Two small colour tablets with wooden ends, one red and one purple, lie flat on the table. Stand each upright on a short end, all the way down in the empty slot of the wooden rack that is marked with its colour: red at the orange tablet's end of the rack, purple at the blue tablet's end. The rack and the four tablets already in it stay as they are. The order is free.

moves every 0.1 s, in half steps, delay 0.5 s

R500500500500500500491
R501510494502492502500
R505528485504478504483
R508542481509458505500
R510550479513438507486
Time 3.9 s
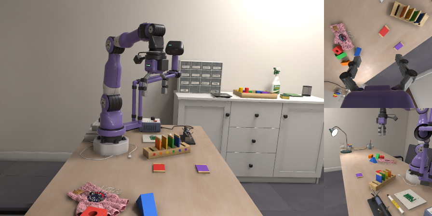C511 R499529463500600500567500574082

R510556483515426506500
R509558487516424502500
R507550491516432498500
R506540495514446497500
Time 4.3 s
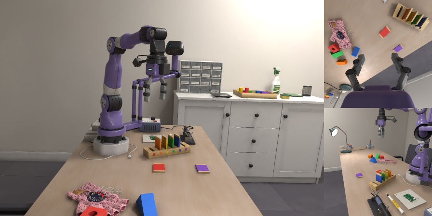C511 R500535460497600503553499585065

R506536497514452497500
R504538500515450494500
R506546501519440492500
R506556501523432488500
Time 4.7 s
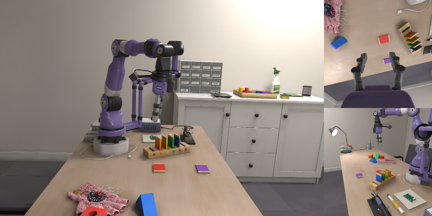C511 R502547457490599512500488599056

R506558503526430481500
R507558505528430477500
R505560508527432473500
R505560510529436469500
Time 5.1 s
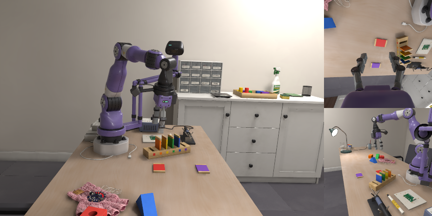C511 R503556457487597520459476588056

R505560512528442463500
R505556512526450463500
R503546510523460467500
R501536508517470474500
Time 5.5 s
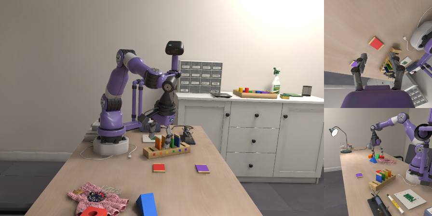C511 R505570458489593534416473547056

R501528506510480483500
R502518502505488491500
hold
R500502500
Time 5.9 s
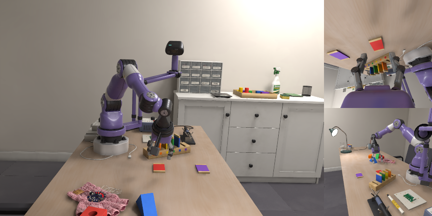C511 R506582461497587550400493506056

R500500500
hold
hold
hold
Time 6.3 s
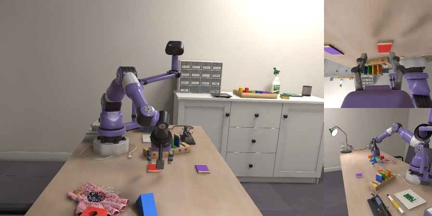C511 R506586462498584554400501495056

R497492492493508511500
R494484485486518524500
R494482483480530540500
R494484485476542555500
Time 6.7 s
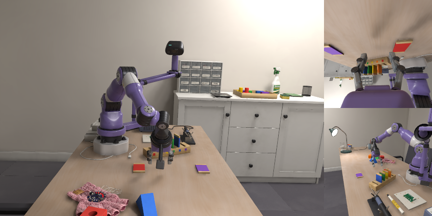C511 R506586462498584554400501495056

R492484485474552559500
R492484485474558557500
R491486489475562553500
R489488491479566548500
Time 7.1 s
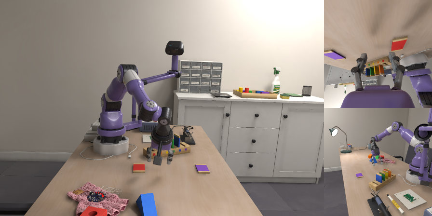C511 R505584459489588547402483510056

R487488493483568544500
R485490495484570542500
R486496501488572541500
R486502505490572541500
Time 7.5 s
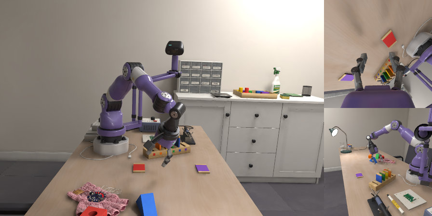C511 R503581456470587540432451554056

R485506510492572541500
R485508510494574541500
R487510507496574539500
R489510507500570534500
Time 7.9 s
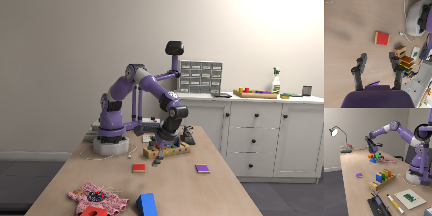C511 R499579455465581548489446583056

R493508507504562524500
R494508505506556515500
R492512505500556522500
R493514509495556533500
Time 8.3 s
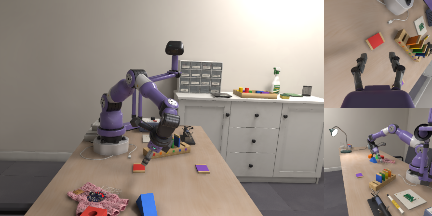C511 R496580457474573563552456573056

R495514509496550541500
R497514506500542542500
R498516504501530532500
R498514504500520520500
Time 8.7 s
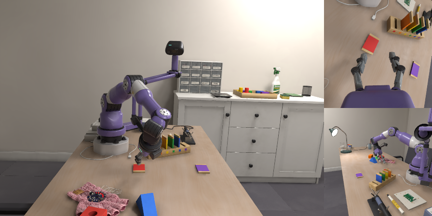C511 R494582458493569572586467540056

R498508502501510510500
hold
hold
hold
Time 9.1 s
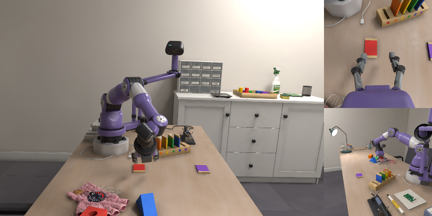C511 R493586459497569573599494509056

R484508500508496501500
R470516499514492503500
R476520501512492503500
R488522501508494501500
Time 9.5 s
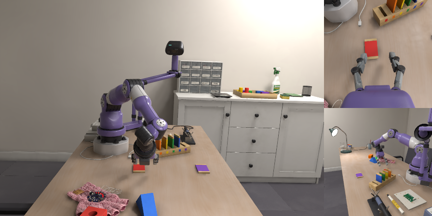C511 R493587460498568573600499504056

R494522503
R498520502500500502460
R500514502500500502460
R500508502500500500460
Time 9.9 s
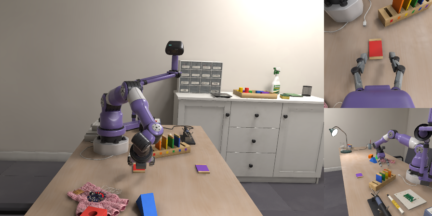C511 R489590460493562578600500509056

R500504500
hold
hold
hold
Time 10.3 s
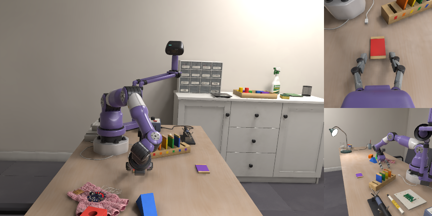C511 R488594460492560579600501510056

R500500500500500500460
R500500500500500500490
R500500500500500500490
R500500500500500500490
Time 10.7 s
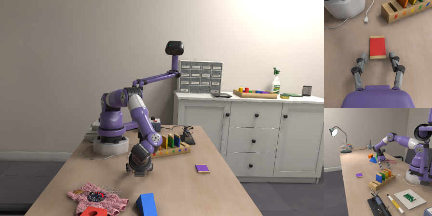C511 R488594460492561579600500510052

hold
R500498500
R500484500496502502500
R500470502492504505500
R502462504486508516500
R507460505481512528500
R511462509480510536500
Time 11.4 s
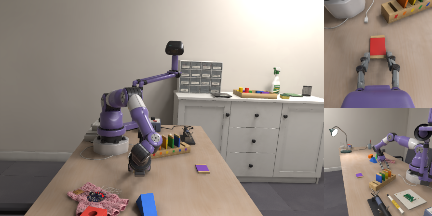C511 R488594460492561579600500510041

R513466511478508542500
R516462514471514545500
R518456520462520542500
R521456526458522539500
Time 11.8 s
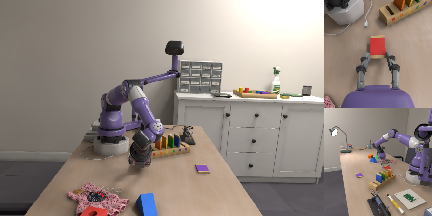C511 R489586461489568572599513503041

R523458532456524537500
R524464538453526533500
R523470544453526529500
R519476548452526525500
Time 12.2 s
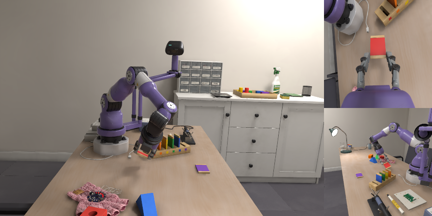C511 R492578464472577557589543486041

R517482550456524523500
R510488541468518517500
R505494526479512510500
R502500516485508506500
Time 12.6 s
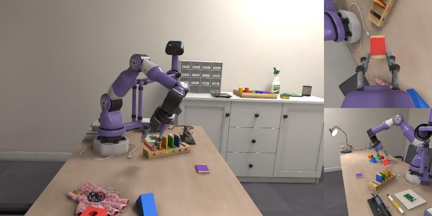C511 R497569472459585533570552452041

R500504518486506503500
R500502522486506501500
R500502520486506501500
R500500518486506499500
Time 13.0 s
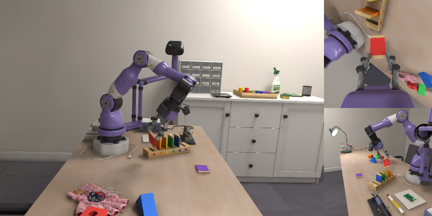C511 R500566481452586516556544430041

R501500530478506500500
R500502542466502504500
R496502543466496500500
R494504535471490493500
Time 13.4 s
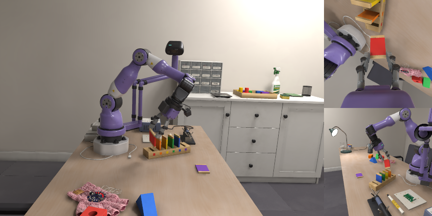C511 R500566485449585508551538423041

R493508533473496495500
R496514535472510501500
R499518528476514504500
R500518518485510506500
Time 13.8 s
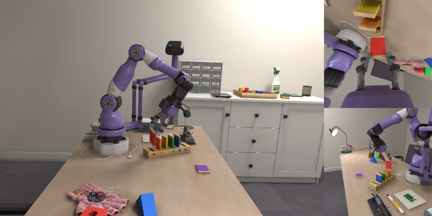C511 R500567493449585489551520416041

R501510510492506505500
hold
R500500500
hold
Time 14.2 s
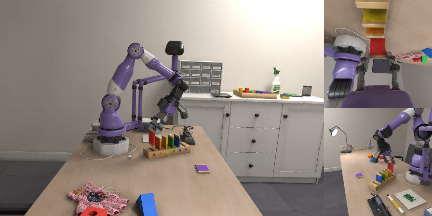C511 R499570500448581473549502413041

hold
R500504500
R500508500
R500512500500500498500
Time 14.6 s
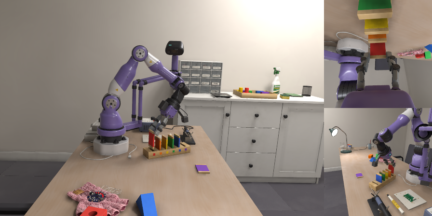C511 R499571501446579472547500412041

R502514500
R502516500
R500518500
R500518500
R500516500
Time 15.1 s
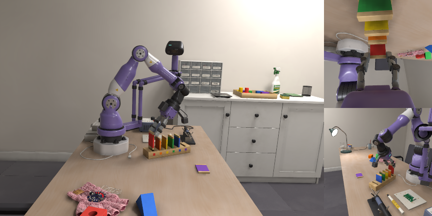C511 R499573501446579471547500412041

R500514500
R500510500
hold
R500504500
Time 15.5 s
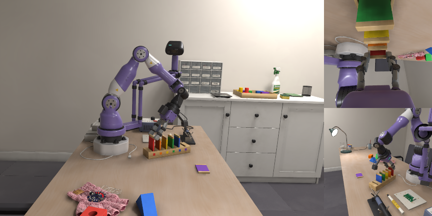C511 R499577501447579471547500412041

hold
hold
R500504498502500500511
hold
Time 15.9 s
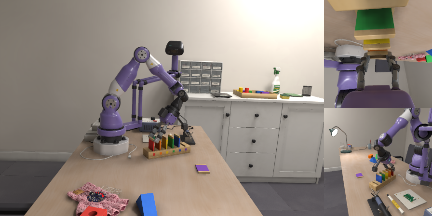C511 R499579501446579471547500412041

hold
hold
hold
hold
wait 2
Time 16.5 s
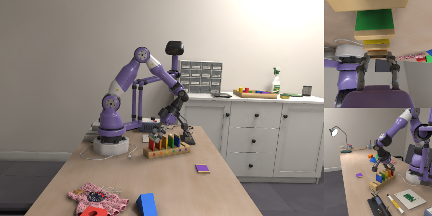C511 R499579501446579472547500412041

R507488505500500500504
R515478508502496500500
R525478505510478503500
R528482501519458506500
R530488495523440510500
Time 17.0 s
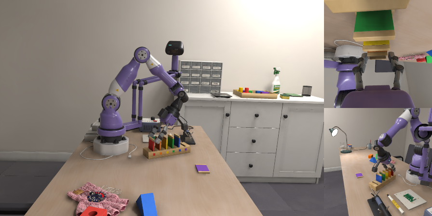C511 R499579501446580472547500412052

R531494491526430515500
R533498488526426519500
R533502487524424522500
R531504487523424526500
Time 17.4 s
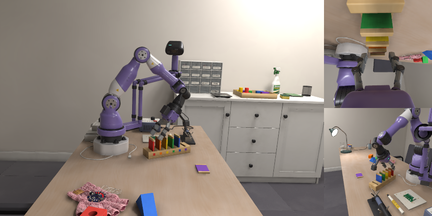C511 R503575502449580470557506418056

R531506485521424528500
R531506485519424528500
R531506485517424530500
R531506485516426535500
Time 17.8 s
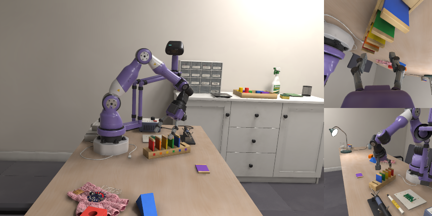C511 R510574500457582461588528462056

R531508485514426535500
R530508483514426537500
R530508483512428539500
R531508485508428539500
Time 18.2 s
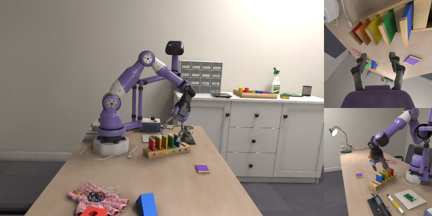C511 R517575497466580451585549520056

R529510485506428542500
R528510483505430544500
R530510483505430546500
R530510483503430546500
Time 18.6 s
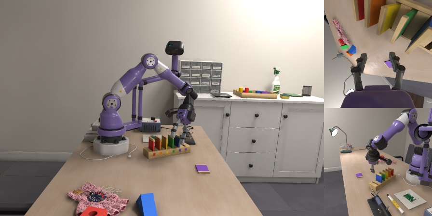C511 R524577493474577442543563565056

R528510483501432546500
R529510485497434549500
R529512485495434551500
R528512483493436553500
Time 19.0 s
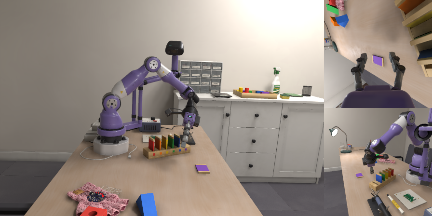C511 R531579489483573434482564575056

R526514483493438551500
R523514486493444547500
R521514488492454541500
R517514490493466531500
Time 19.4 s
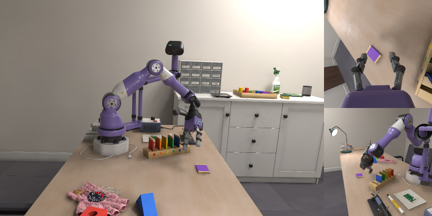C511 R537581486492568427427546550056

R509512491496478521500
R504508496497490510500
R502502500498496502500
hold
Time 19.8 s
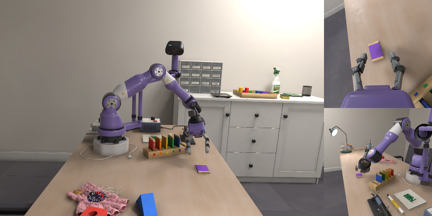C511 R543584482501563422401513509056

R500500500
R500504498
R500516496
R502526496
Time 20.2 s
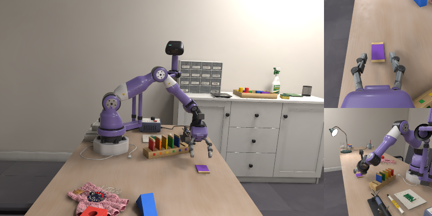C511 R545587481504561420400499495056

R501530494
R499528494502500500460
R500518498502500500460
R500510498500500500460
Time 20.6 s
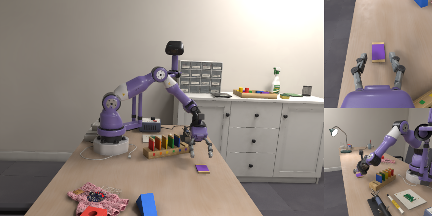C511 R545587480504561421400500495056

hold
R500502500
R500500500500500500460
R500500500500500500490
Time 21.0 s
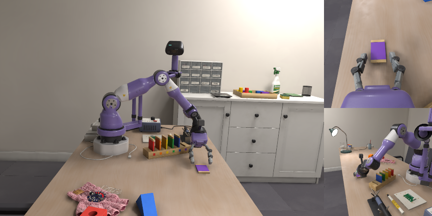C511 R545594479504561421400500495056

R500500500500500500490
R500500500500500500490
hold
hold
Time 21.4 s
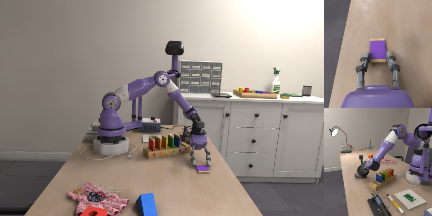C511 R545594479504561421400500495041

R501486508501498506500
R500470516505496510500
R500464522513498509500
R503464524521502504500
R508466523528512495500
R510468521535520490500
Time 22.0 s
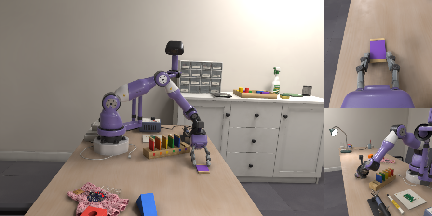C511 R545593480504561421400498494041

R506468521538514496500
R503470524536504502500
R500472522537496506500
R498474522537492510500
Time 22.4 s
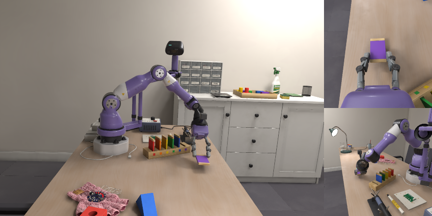C511 R546585485500572431400497496041

R496476523537486512500
R494476521538482514500
R492478523538474518500
R491480525538464520500
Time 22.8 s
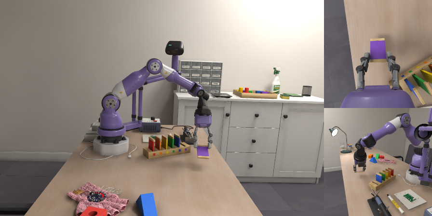C511 R547578490497589455400497501041

R487484530541452524500
R483486532541440526500
R479488534535430526500
R478492537531424527500
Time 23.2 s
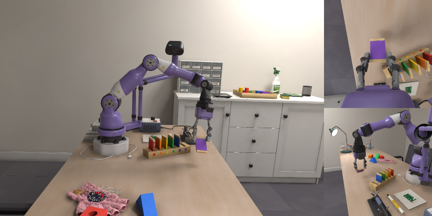C511 R545573495490598481402487484041

R478496537527420527500
R479500532523418528500
R479506526519416526500
R477508533517418526500
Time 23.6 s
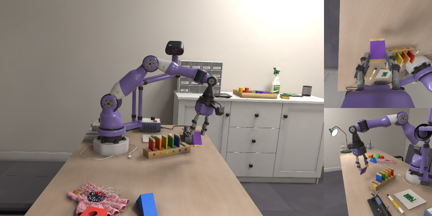C511 R542569502475597502423481439041

R483508532513422525500
R489510527508428523500
R490510523504444520500
R490512521501462514500
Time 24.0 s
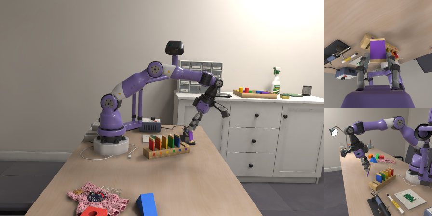C511 R537569511455589495479484403041

R492516515507476511500
R493516509511486509500
R496510504509494505500
hold
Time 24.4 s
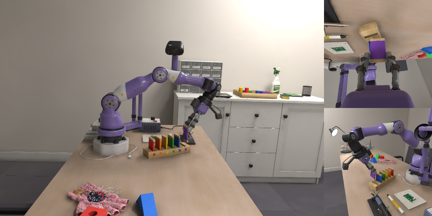C511 R534571517448581474535492407041

hold
R500504500
R500510500500498500500
R500514500
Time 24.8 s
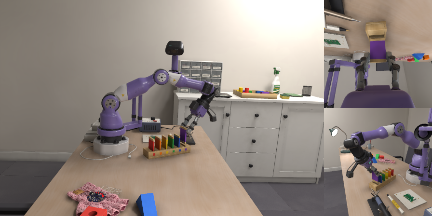C511 R532573519446579471547500412041

R500514500
R500518500
R500520500
R500518500
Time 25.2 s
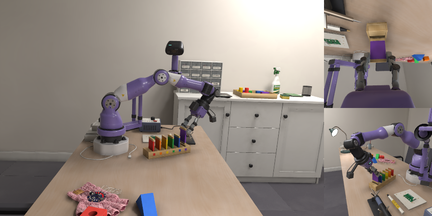C511 R532575519446579471548500412041

R500516500
R500512500
R500508500
hold
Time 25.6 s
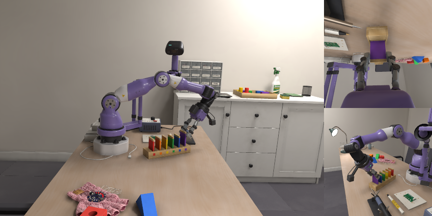C511 R532579519446579471548500412041

hold
R500502500500500498511
hold
R500504500500500500500
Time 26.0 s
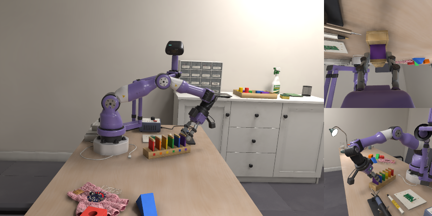C511 R532581519446579471548500412041

hold
R502500500
hold
hold
hold
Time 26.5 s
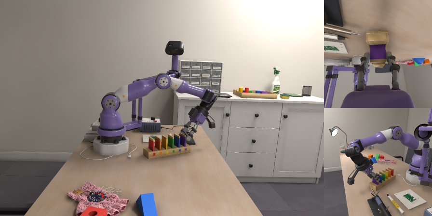C511 R532581519447579471548500412044

R500486500
R500470502500500498530
R507452505501500494500
R515438508503498488500
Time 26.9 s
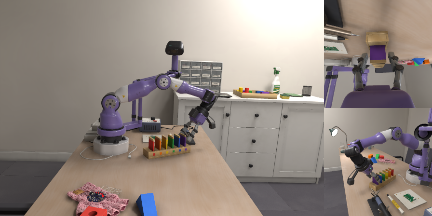C511 R532582519447579471548500412052

R523428512506498481500
R526424515508500479500
R522436514506498485500
R515456508503498490500
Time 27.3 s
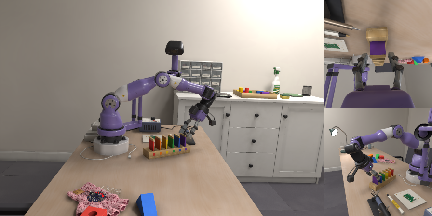C511 R533575520449581471548499412052

R508478503
R502494502
hold
hold
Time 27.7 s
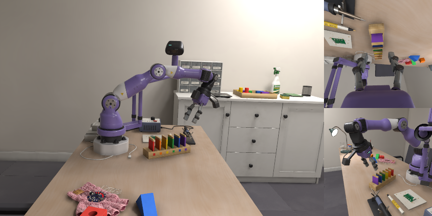C511 R538560522460588475548497413052

hold
hold
hold
hold
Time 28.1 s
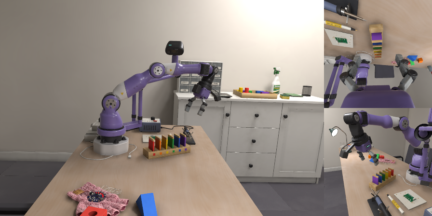C511 R539557523463589475549496413082

hold
hold
hold
hold
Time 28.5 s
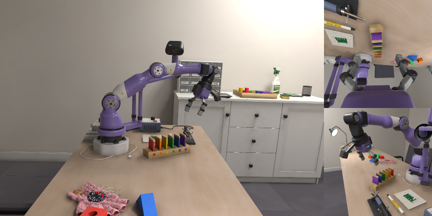C511 R539557523462589475549496413082

hold
hold
hold
hold
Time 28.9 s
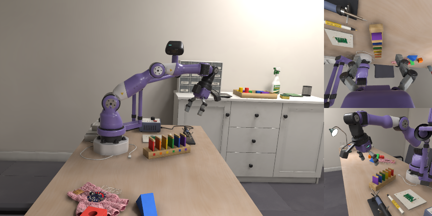C511 R539557523462589475549496413082

done
